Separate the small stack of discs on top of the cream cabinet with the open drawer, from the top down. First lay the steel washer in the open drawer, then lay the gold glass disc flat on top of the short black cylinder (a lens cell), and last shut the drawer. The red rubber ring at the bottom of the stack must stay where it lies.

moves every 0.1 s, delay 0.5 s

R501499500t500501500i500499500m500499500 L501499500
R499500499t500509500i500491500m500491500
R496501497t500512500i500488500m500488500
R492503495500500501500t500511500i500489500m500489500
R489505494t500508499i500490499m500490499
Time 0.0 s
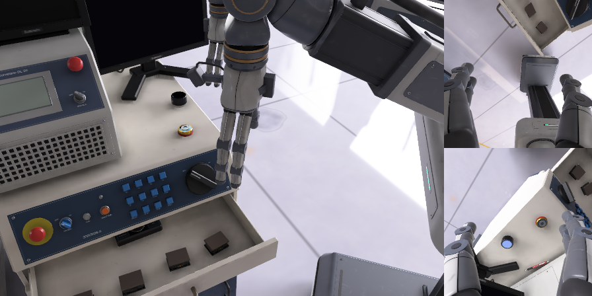C539 R495622486500600500468500405126t500425646i512574647m488574647e520564480 L503596370499600500532500595126t500575645i512426647m488426647e527545369

R486507492t500507500i500489500m500489500
R483509491500501501500t500506500i500489500m500489500
R481512489501501502500t500506500i500488500m500488500
R478515488t500507500i500489500m500489500
R477517488500500502500t500508500i500489500m500489500
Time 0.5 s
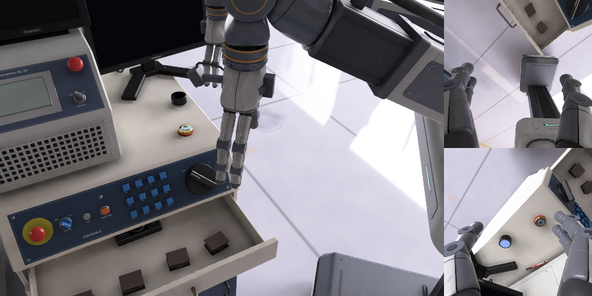C539 R492624484499600500468499405104t500439646i512560647m488560647e517566479 L503596370500600500532500595126t500575645i512426647m488426647e527545369

R476520488500500502500t500508500i500488500m500488500
R478521488500501502500t500509500i500488500m500488500
R481521489500501502500t500509500i500488500m500488500
R485520491t500509500i500488500m500488500
R489519494501500502500t500511500i500487500m500487500
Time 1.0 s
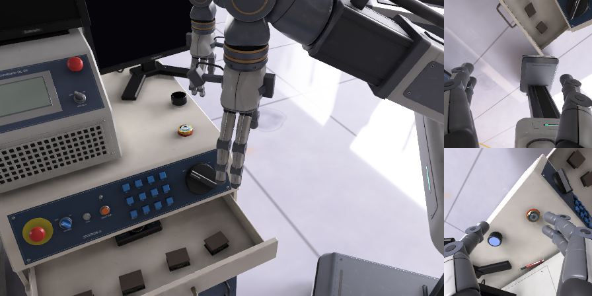C539 R481631478497600500467499405077t500449646i512543647m488543647e507572474 L503596370499600500532500595126t500575645i512426647m488426647e527545369

R492517496t500512500i500488500m500488500
R496515497500500501500t500512500i500494500m500494500
R498512499t500513500i500495500m500495500
R500508499t500513500
R501504500t500505498i500494498m500494498
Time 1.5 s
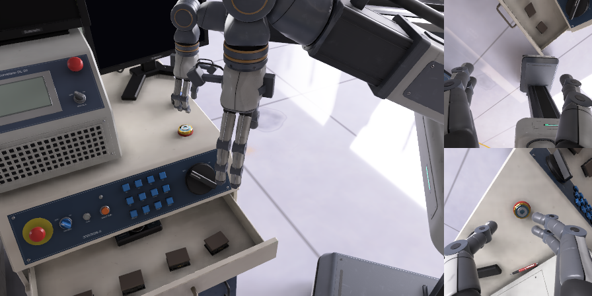C539 R471643473495600501466499406046t500462646i512525647m488525647e499582469 L503596370500600500532500595126t500575645i512426647m488426647e527545369

Rt500513495i500488496m500488496
R501499500t500502500i500501500m500501500
Ri500504501m500504501
Ri500506502m500506502
Rt500499501
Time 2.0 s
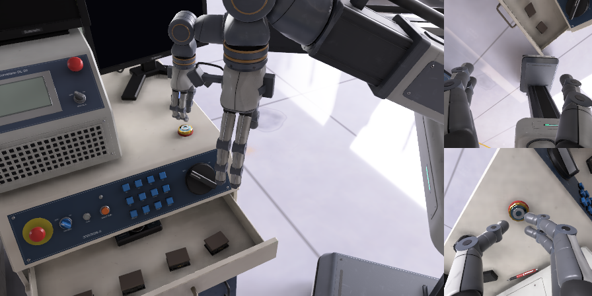C539 R470649472494600501466499406020t500480646i512516647m488516647e498587469 L503596370500600500532500595126t500575645i512426647m488426647e527545369

R501498500
R502497500
hold
hold
hold
R500502500
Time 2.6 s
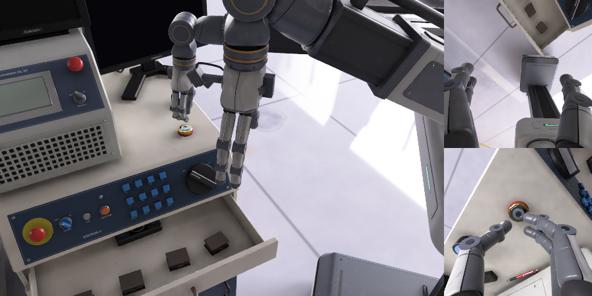C539 R470650472494600501466499406017t500482646i512516647m488516647e498587469 L503596370500600500532500595126t500575645i512426647m488426647e527545369

R500508499
R500513499
R500515499
R500513500
R500510500
R501506500
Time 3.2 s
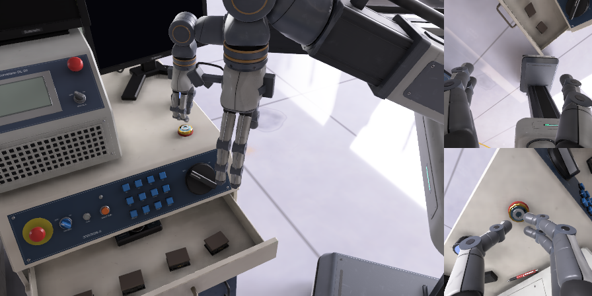C539 R470651472494600501466499406017t500482646i512516647m488516647e498589469 L503596370500600500532500595126t500575645i512426647m488426647e527545369

R501503500
R501501500
R501501500
hold
hold
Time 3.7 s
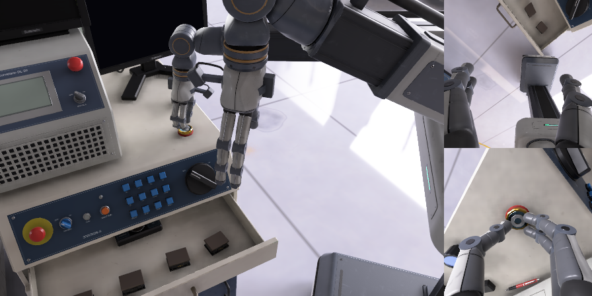C539 R469658472494600501466499406017t500482646i512516647m488516647e498594469 L503596370500600500532500595126t500575645i512426647m488426647e527545369

hold
R501500500t500505500i500495500m500495500
hold
Rt500505500m500495500
Rt500505500i500495500m500495500
Rt500505500m500495500
Rt500505500i500500501m500499500
R501500500t500505500i500501500
Rt500503499i500497499m500496499
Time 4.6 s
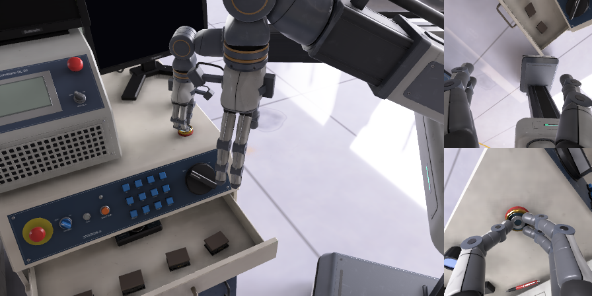C539 R469658472494600501466499406010t500486646i512513646m488513647e498595469 L503596370500600500532500595126t500575645i512426647m488426647e527545369

Rt500505497i500494498m500493497
hold
R501499500
hold
hold
R501494499
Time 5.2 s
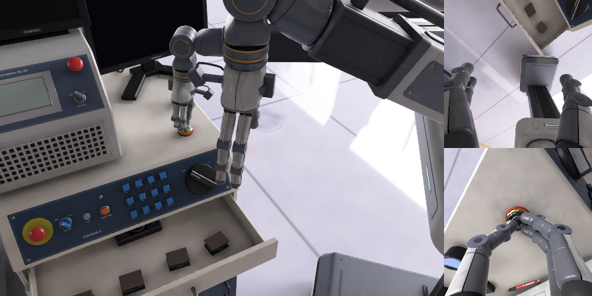C539 R469658472494600501466499406004t500491646i512512647m488511648e498595468 L503596370500600500532500595126t500575645i512426647m488426647e527545369

R502488497
R506481493
R510478487500499500500
R515482476500493500500
R521490466500488499500
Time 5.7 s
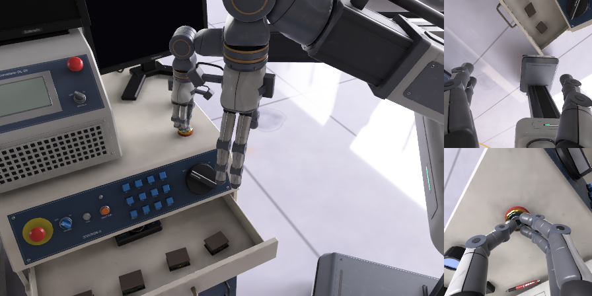C539 R469658472494600501466499406004t500490646i512511647m488510647e498594468 L503596370500600500532500595126t500575645i512426647m488426647e527545369

R525501460500484499500
R526510459500483499500
R526518459500482498500
R524523460501482498500
R523527463500483498500
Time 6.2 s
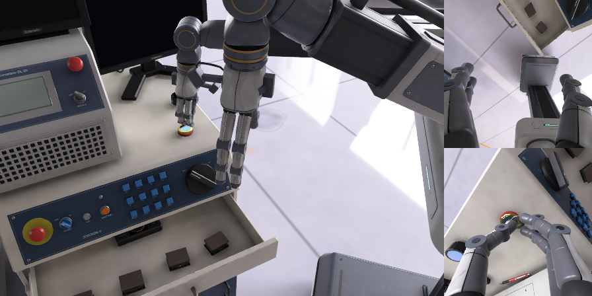C539 R475650462494600500475499403004t500490646i512511647m488510647e504587460 L503596370500600500532500595126t500575645i512426647m488426647e527545369

R522530465500483498500
R521534467500483499500
R519536469500482499500
R517538472500482498500
R515541475500484498500
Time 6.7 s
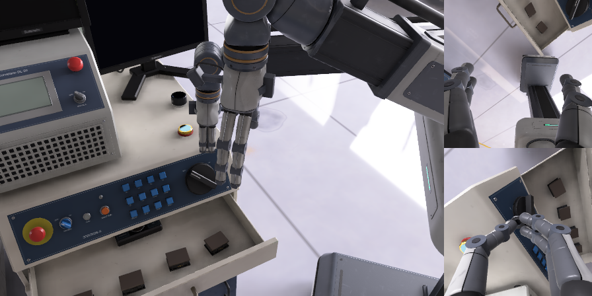C539 R489660441497600500507500400004t500490646i512511647m488510647e516596442 L503596370500600500532500595126t500575645i512426647m488426647e527545369

R514544478500489499500
R512545481500494500500
R510545486
R507543490
R505536494
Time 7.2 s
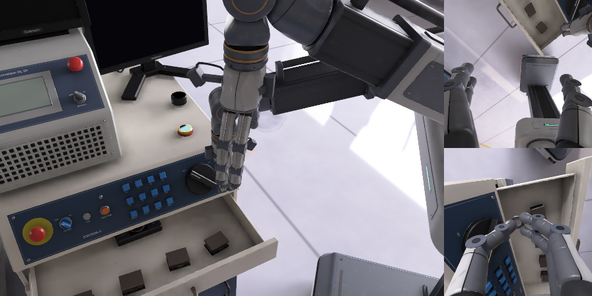C539 R498680425500600500538500407004t500490646i512511647m488510647e523613429 L503596370500600500532500595126t500575645i512426647m488426647e527545369

R503529496
R502522498
R501515499
R501507500
hold
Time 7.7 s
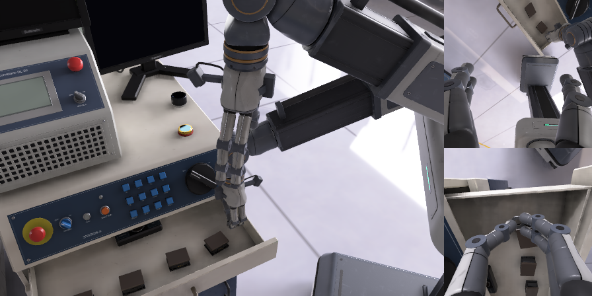C539 R503704418500600501542500409004t500490646i512510647m488510647e525633423 L503596370500600500532500595126t500575645i512426647m488426647e527545369

hold
hold
R501499500
R501501500
R500502500
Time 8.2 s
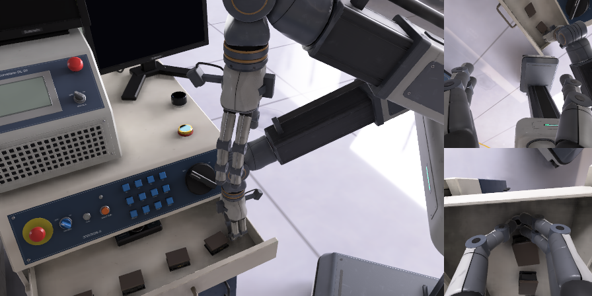C539 R503711418500600500542500409004t500490646i512510647m488510647e526639423 L503596370500600500532500595126t500575645i512426647m488426647e527545369

R500502500
R501502500
R501501500
R501499500
hold
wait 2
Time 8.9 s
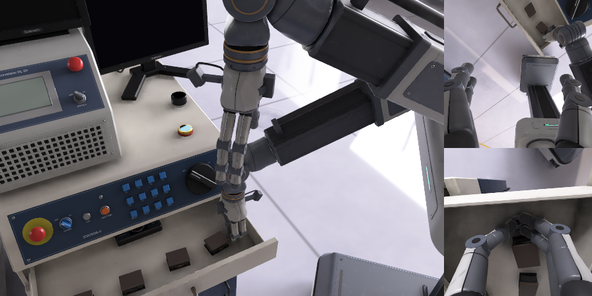C539 R503712418500600500542500409004t500490646i512510647m488510647e525640423 L503596370500600500532500595126t500575645i512426647m488426647e527545369

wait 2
R501498500
Rt500503498i500498498m500497498
R500498500t500497499i500503499m500502499
R500498500t500493500i500507500m500506500
Rt500492500m500507500
R501498501t500495501
Rt500498500
hold
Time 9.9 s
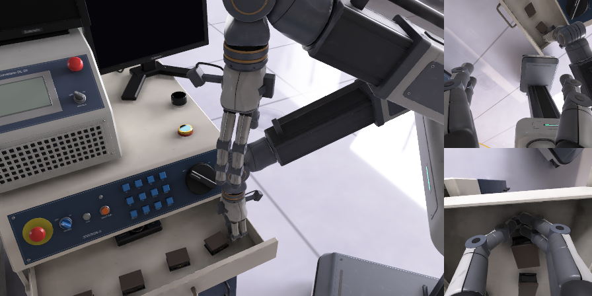C539 R503712418500600500542500409004t500489645i512510646m488510647e526640423 L503596370500600500532500595126t500575645i512426647m488426647e527545369

R500497500t500496500i500505500m500504500
R500491500t500487500i500513500m500512500
R500483501t500483500i500517500m500516500
R500474502t500487500
R499466503m500508500
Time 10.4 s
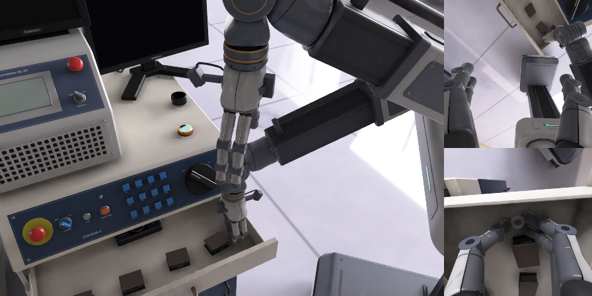C539 R503712418500600500542500409018t500482645i512516647m488517646e526640423 L503596370500600500532500595126t500575645i512426647m488426647e527545369

R498458505
R496453508
R494450512499504502500
R492450516498509505500
R490452520498512506500
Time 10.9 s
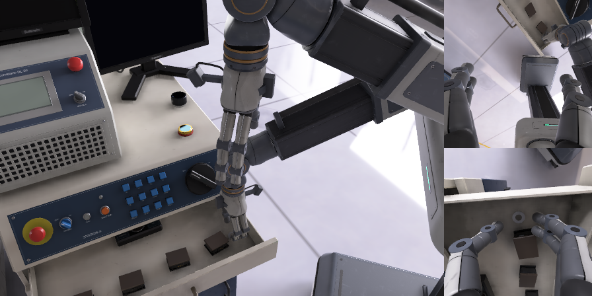C539 R503704418500600500542500409049t500466646i512532647m488532646e526631423 L503596370500600500532500595126t500575645i512426647m488426647e527545369

R488454523498513507500
R485457526498514508500
R484459529498515508500
R482463533498515508500
R480466536498514508500
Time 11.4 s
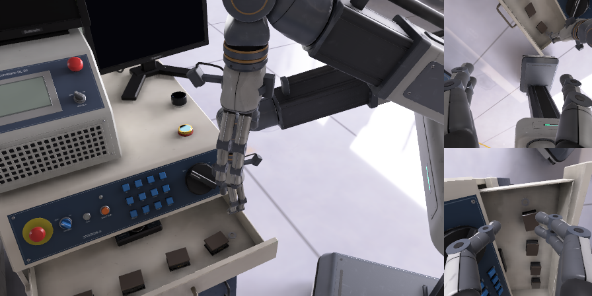C539 R499679424495600499535500406052t500465646i512534647m488534646e526610430 L503596370500600500532500595126t500575645i512426647m488426647e527545369

R478471538498514508500
R477475539498514508500
R476480541498514508500
R476485542498514508500
R476493541498514508500
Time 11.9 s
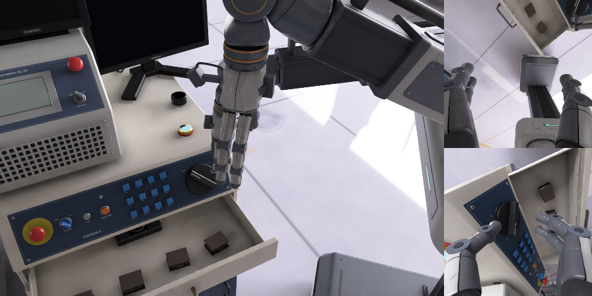C539 R490658439481598497509499400052t500465646i512534647m488534646e526594444 L503596370500600500532500595126t500575645i512426647m488426647e527545369

R478500538498513507500
R483508530499510505500
R488513521499506504500
R493513512500503502500
R498511506
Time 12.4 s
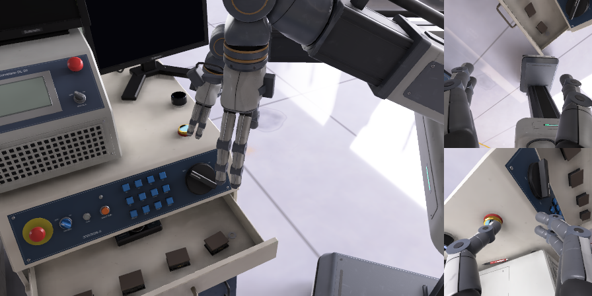C539 R476647461467594500484494402052t500465646i512534647m488534646e520589460 L503596370500600500532500595126t500575645i512426647m488426647e527545369

R500505502
R501501500
hold
hold
R502502500
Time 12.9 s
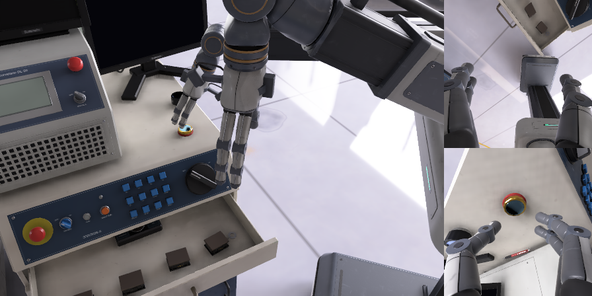C539 R468653473461592502471491405052t500465646i512534647m488534646e517595468 L503596370500600500532500595126t500575645i512426647m488426647e527545369

R502506500
R502509500
R501509499
R501508499
R501507500
R501504500
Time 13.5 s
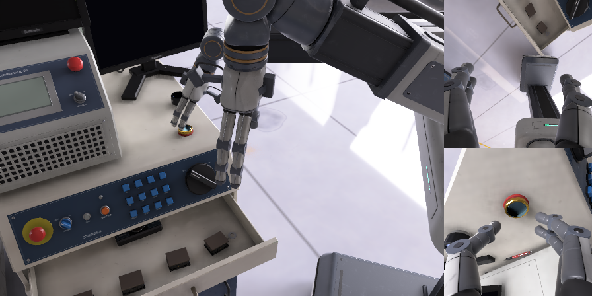C539 R468655473461592503471491405052t500465646i512534647m488534646e517596468 L503596370500600500532500595126t500575645i512426647m488426647e527545369

R501502500
hold
Rt500509500i500491500m500492500
Rt500502500i500498500m500499500
Rt500506499i500496499m500496500
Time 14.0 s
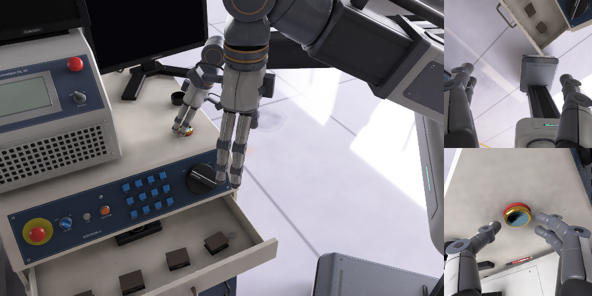C539 R469660473461592503471491405052t500465646i512534647m488534646e517600468 L503596370500600500532500595126t500575645i512426647m488426647e527545369

Rt500505500i500495500m500495500
Rt500505500i500495500m500495500
Rt500504500i500496500m500495500
Rt500501500i500499500m500499500
Rt500505499i500496499m500498500
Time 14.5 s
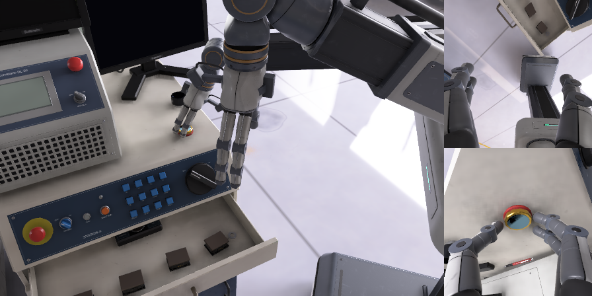C539 R469661473461592503471491405044t500469646i512530647m488530646e517601468 L503596370500600500532500595126t500575645i512426647m488426647e527545369

Rt500506498i500495499m500498499
hold
Rt500507498i500493498m500496499
Rt500506499
Ri500492498m500498500
hold
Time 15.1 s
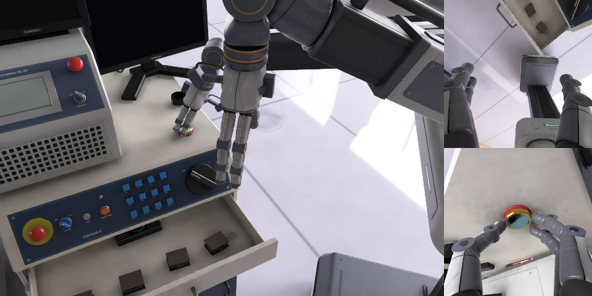C539 R469661473461592503471491405036t500474646i512528647m488525646e517601468 L503596370500600500532500595126t500575645i512426647m488426647e527545369

hold
R501493501
R500487504
R499482510
R498480516
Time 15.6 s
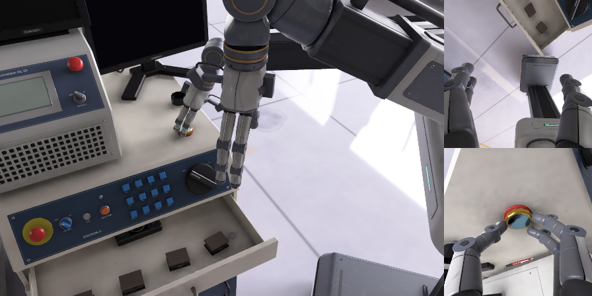C539 R469661473461592503471491405033t500475645i512528647m488521645e517601468 L503596370500600500532500595126t500575645i512426647m488426647e527545369

R496479525
R495481534
R493485541
R492488543
R493492542
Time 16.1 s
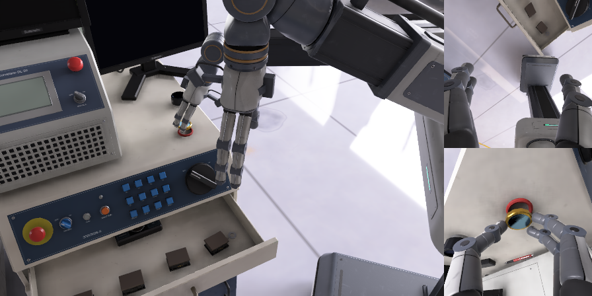C539 R468655476461592503471491405033t500475645i512528647m488521645e516595471 L503596370500600500532500595126t500575645i512426647m488426647e527545369

R494495540
R494497534
R495499528
R497502519
R499504513
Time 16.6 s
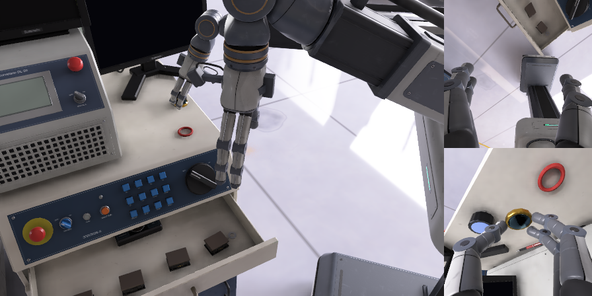C539 R464648495461592503471491405033t500475645i512528647m488521645e511590489 L503596370500600500532500595126t500575645i512426647m488426647e527545369

R500502506
hold
hold
R501501500
R501504501
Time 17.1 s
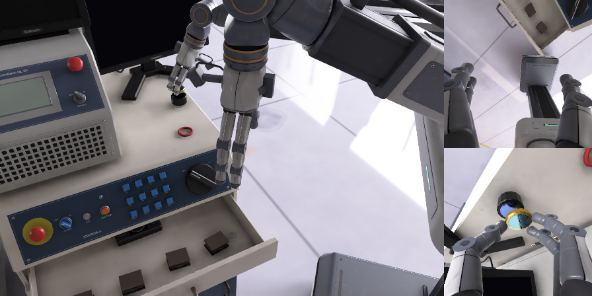C539 R461648510461592503471491405032t500475645i512528647m488521645e508591500 L503596370500600500532500595126t500575645i512426647m488426647e527545369

R501506501
R501506501
R501505501
R501504500
R501503500
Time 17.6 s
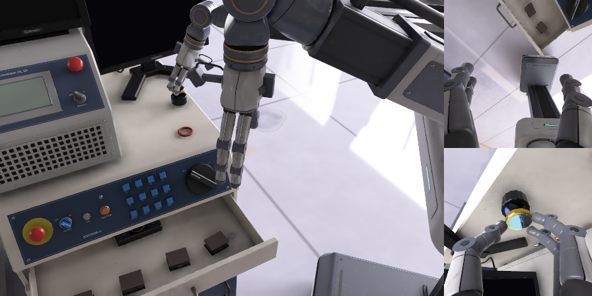C539 R461650511461592503471491405032t500475645i512528647m488521645e508592501 L503596370500600500532500595126t500575645i512426647m488426647e527545369

R501501500
R501500500
hold
hold
R501499500t500504499i500494499
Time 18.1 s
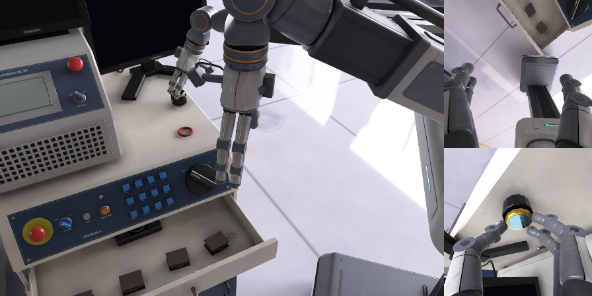C539 R461654511461592503471491405032t500475645i512528647m488521645e508595501 L503596370500600500532500595126t500575645i512426647m488426647e527545369

Rt500501500i500498500
Rt500499500i500501500m500501500
Rt500498500i500502500m500502500
Rt500497500i500503500m500504500
Rt500496500i500504500m500505500
Rt500492500i500506500m500509501
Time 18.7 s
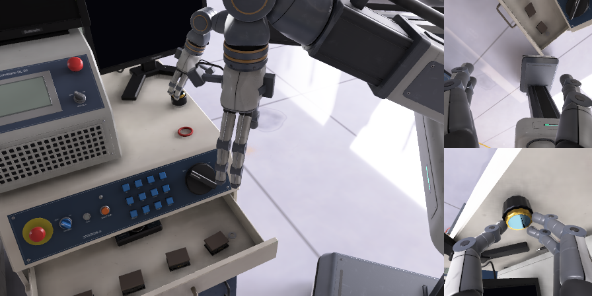C539 R461654512461592503471491405033t500475645i512528647m488521645e508595501 L503596370500600500532500595126t500575645i512426647m488426647e527545369

Rt500494500i500502500m500508501
hold
hold
Rm500502500
hold
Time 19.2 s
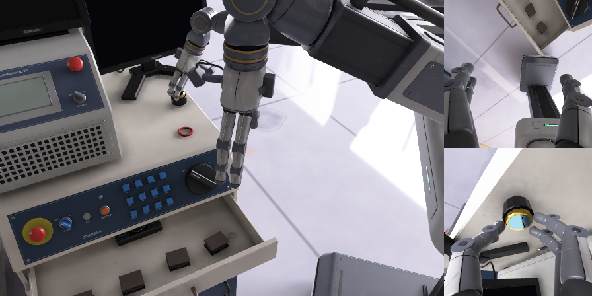C539 R461654512461592503471491405043t500470646i512533647m488527646e508595501 L503596370500600500532500595126t500575645i512426647m488426647e527545369

hold
R502492499 L502509499501502501500t500492500i500509500m500509500
R503484499 L502520499502505503500t500488500i500512500m500512500
R506475498 L503533498503507504500t500489500i500511500m500511500
R510468497 L503542498504509505500t500491500i500511500m500511500
R518464494 L502549498506511506500t500493500i500511500m500511500
R525464491 L500552498506512507500t500494500i500511500m500511500
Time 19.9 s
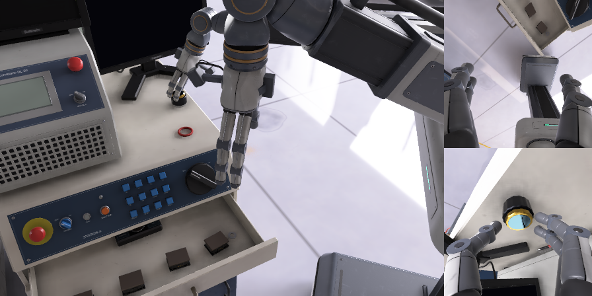C539 R461653511461592503471491405050t500466645i512534647m488533646e508595501 L503598370499600501533500594126t500573646i512428647m488428647e527546369

R528470490 L498553498506513507500t500494500i500511500m500511500
R526477491 L495554498506512507500t500494500i500511500m500511500
R521484493 L493554498505512507500t500493500i500510500m500510500
R515490495 L493553498505512507500t500492500i500504500m500504500
R509495497 L496553498505512506500t500491500i500504500m500504500
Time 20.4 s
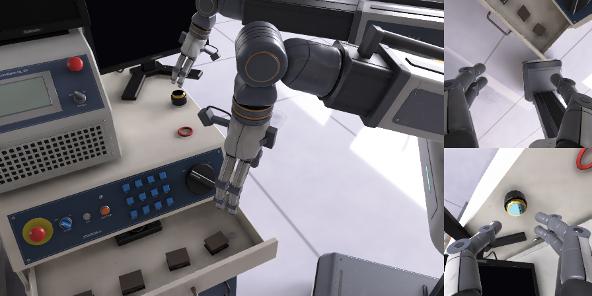C539 R468638509461592503471491405050t500466645i512534647m488533646e515581499 L503621369491599510549496587094t500558646i512447647m488447647e534566364

L500553499506511506500t500491500
L505553500506511507500t500496499i500507499m500507499
L508553502505512507500t500501500i500501500m500501500
L510553503505512507500t500496500i500503500m500503500
L511553505506512507500t500498500i500498500m500498500
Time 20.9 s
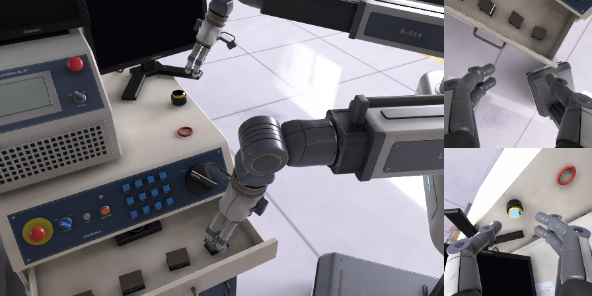C539 R477630506461592503471491405050t500466645i512534647m488533646e525575495 L500650369483596522568495573073t500548646i512458647m488458647e535590358

L509553506506512506500
L505552507505512506500
L501549508504509505500
L498542510502505503500
L497531511501502501500
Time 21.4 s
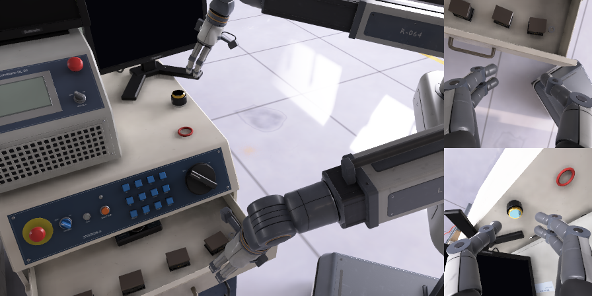C539 R477630506461592503471491405050t500466645i512534647m488533646e525575495 L503680370478591536582497557062t500541646i512462647m488462647e540615352

L496521510
L498510506
hold
hold
hold
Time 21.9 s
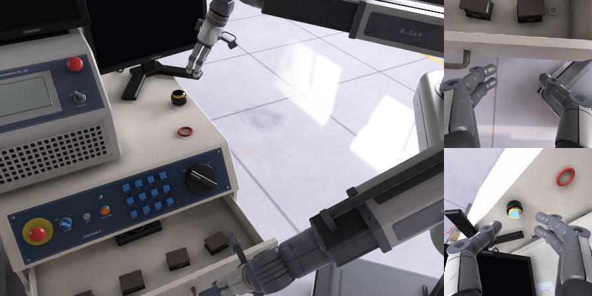C539 R477630506461592503471491405050t500466645i512534647m488533646e525575495 L504704375478587545589500545064t500541646i512460646m488460646e538637352

hold
hold
hold
L501497500
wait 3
L499499503
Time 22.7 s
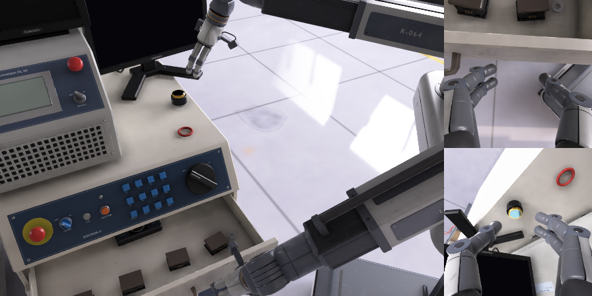C539 R477630506461592503471491405050t500466645i512534647m488533646e525575495 L503707377478587545589500545064t500541646i512460646m488460646e537640353

L497499507
L496499509
L495499510
L494499513
L492498518
L489498525
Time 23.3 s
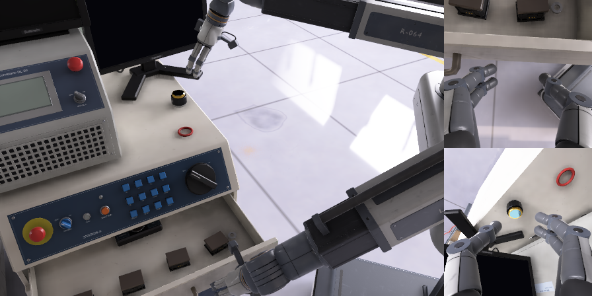C539 R477630506461592503471491405050t500466645i512534647m488533646e525575495 L503706378478587545589500545064t500541646i512460646m488460646e537640354

L485499531
L482499537i500499501
L480499541
L479499543
L479499543
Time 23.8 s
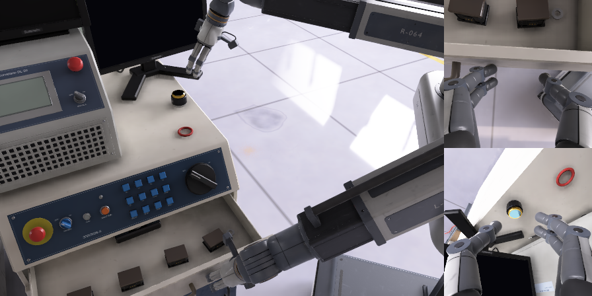C539 R477630506461592503471491405050t500466645i512534647m488533646e524575495 L499706385478587544589499546064t500541646i512460646m488460646e533640360

L481498540i500498500
L483498535
L486499529
L489499523
L492498516i500498500
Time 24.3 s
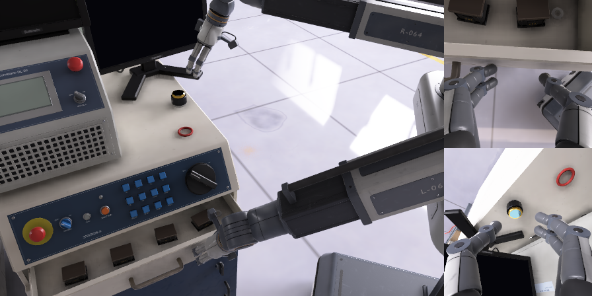C539 R477630506461592503471491405050t500466645i512534647m488533646e525575495 L489706405478587544589500546064t500541646i512461647m488460646e523641377

L495498511
Li500498500
hold
L501499500i500498500
hold
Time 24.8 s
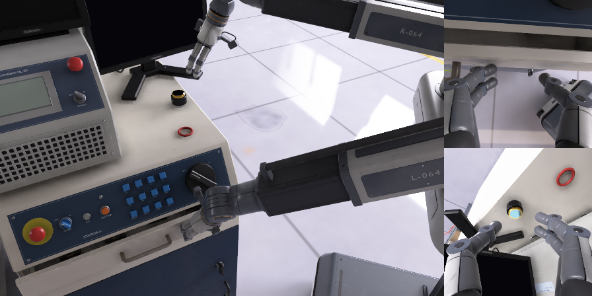C539 R477630506461592503471491405050t500466645i512534647m488533646e525575495 L481706421478587544589499545064t500541646i512461647m488460646e516641389

hold
L500499501
L499499502
L499499503
L499499504
L499499504i500499501
L499499503
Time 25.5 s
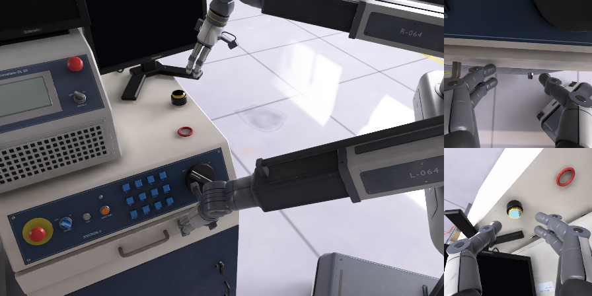C539 R477630506461592503471491405050t500466645i512534647m488533646e525575495 L480706423478587545589500545064t500541646i512460646m488460646e515641390

L499499503
L499499503
L499499504
L499499504
L498499504i500499500
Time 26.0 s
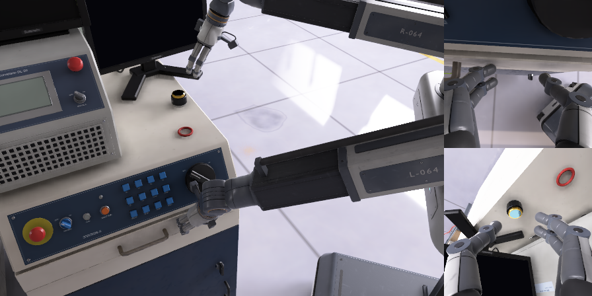C539 R477630506461592503471491405050t500466645i512534647m488533646e525575495 L479706424478587545589500545064t500541646i512460647m488460646e515642391

L501499500500500500500
L501499500
L501499500500501500500i500499500
hold
Li500501500
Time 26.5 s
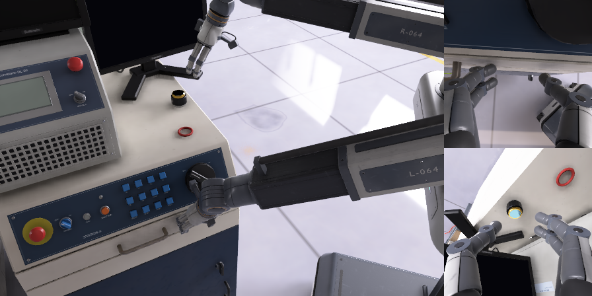C539 R477630506461592503471491405050t500466645i512534647m488533646e524575495 L479706425477587544589500546064t500541646i512460647m488460646e514642392

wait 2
L503498495500501500500
L506498487
L511496478
L515493472
L516489470
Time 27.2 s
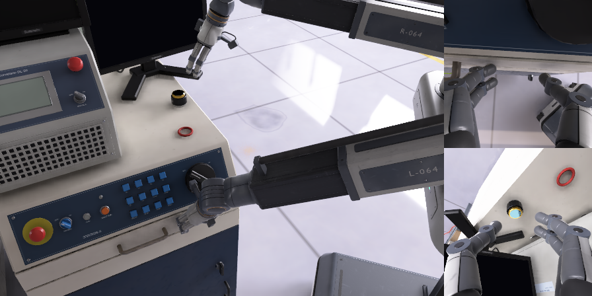C539 R477630506461592503471491405050t500466645i512534647m488533646e525575495 L479706425478587544589500546064t500541646i512460647m488460646e514641392

L515487471
L512488477
L509490483
L505493490
hold
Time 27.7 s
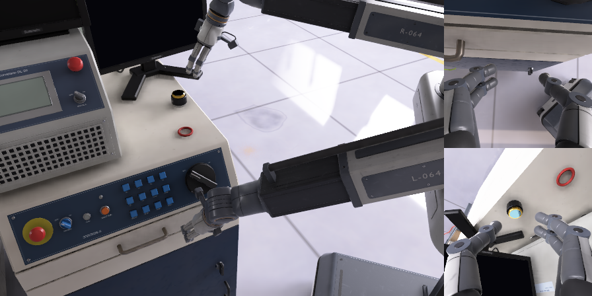C539 R477630506461592503471491405050t500466645i512534647m488533646e525575495 L485704413478587545589500545064t500541646i512460647m488460646e520639382

hold
hold
hold
hold
hold
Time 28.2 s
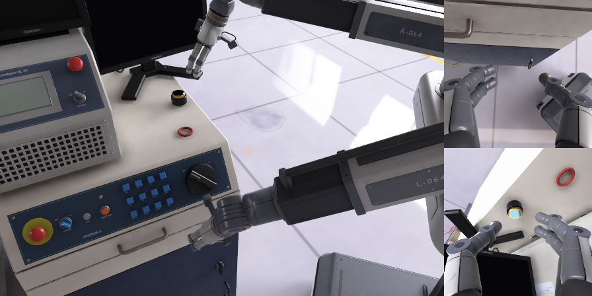C539 R477630506461592503471491405050t500466645i512534647m488533646e525575495 L488700406478587545589500545064t500541646i512460647m488460646e524635376

hold
hold
hold
hold
hold
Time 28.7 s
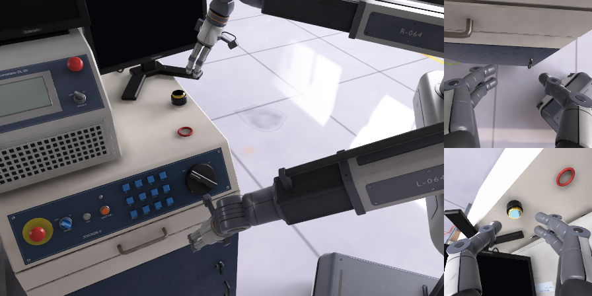C539 R477630506461592503471491405050t500466645i512534647m488533646e524575495 L488700406478587544589500545064t500541646i512460647m488460646e524635376

hold
hold
hold
hold
hold
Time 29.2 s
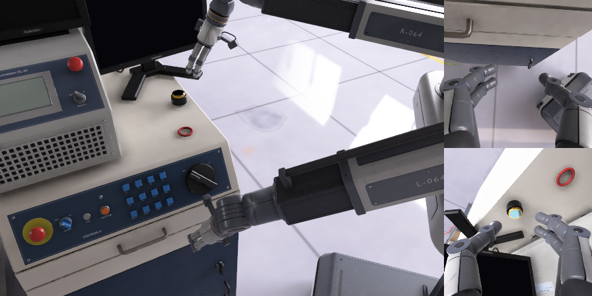C539 R477630506461592503471491405050t500466645i512534647m488533646e524575495 L488700406478587544589500545064t500541646i512460647m488460646e524635376

done
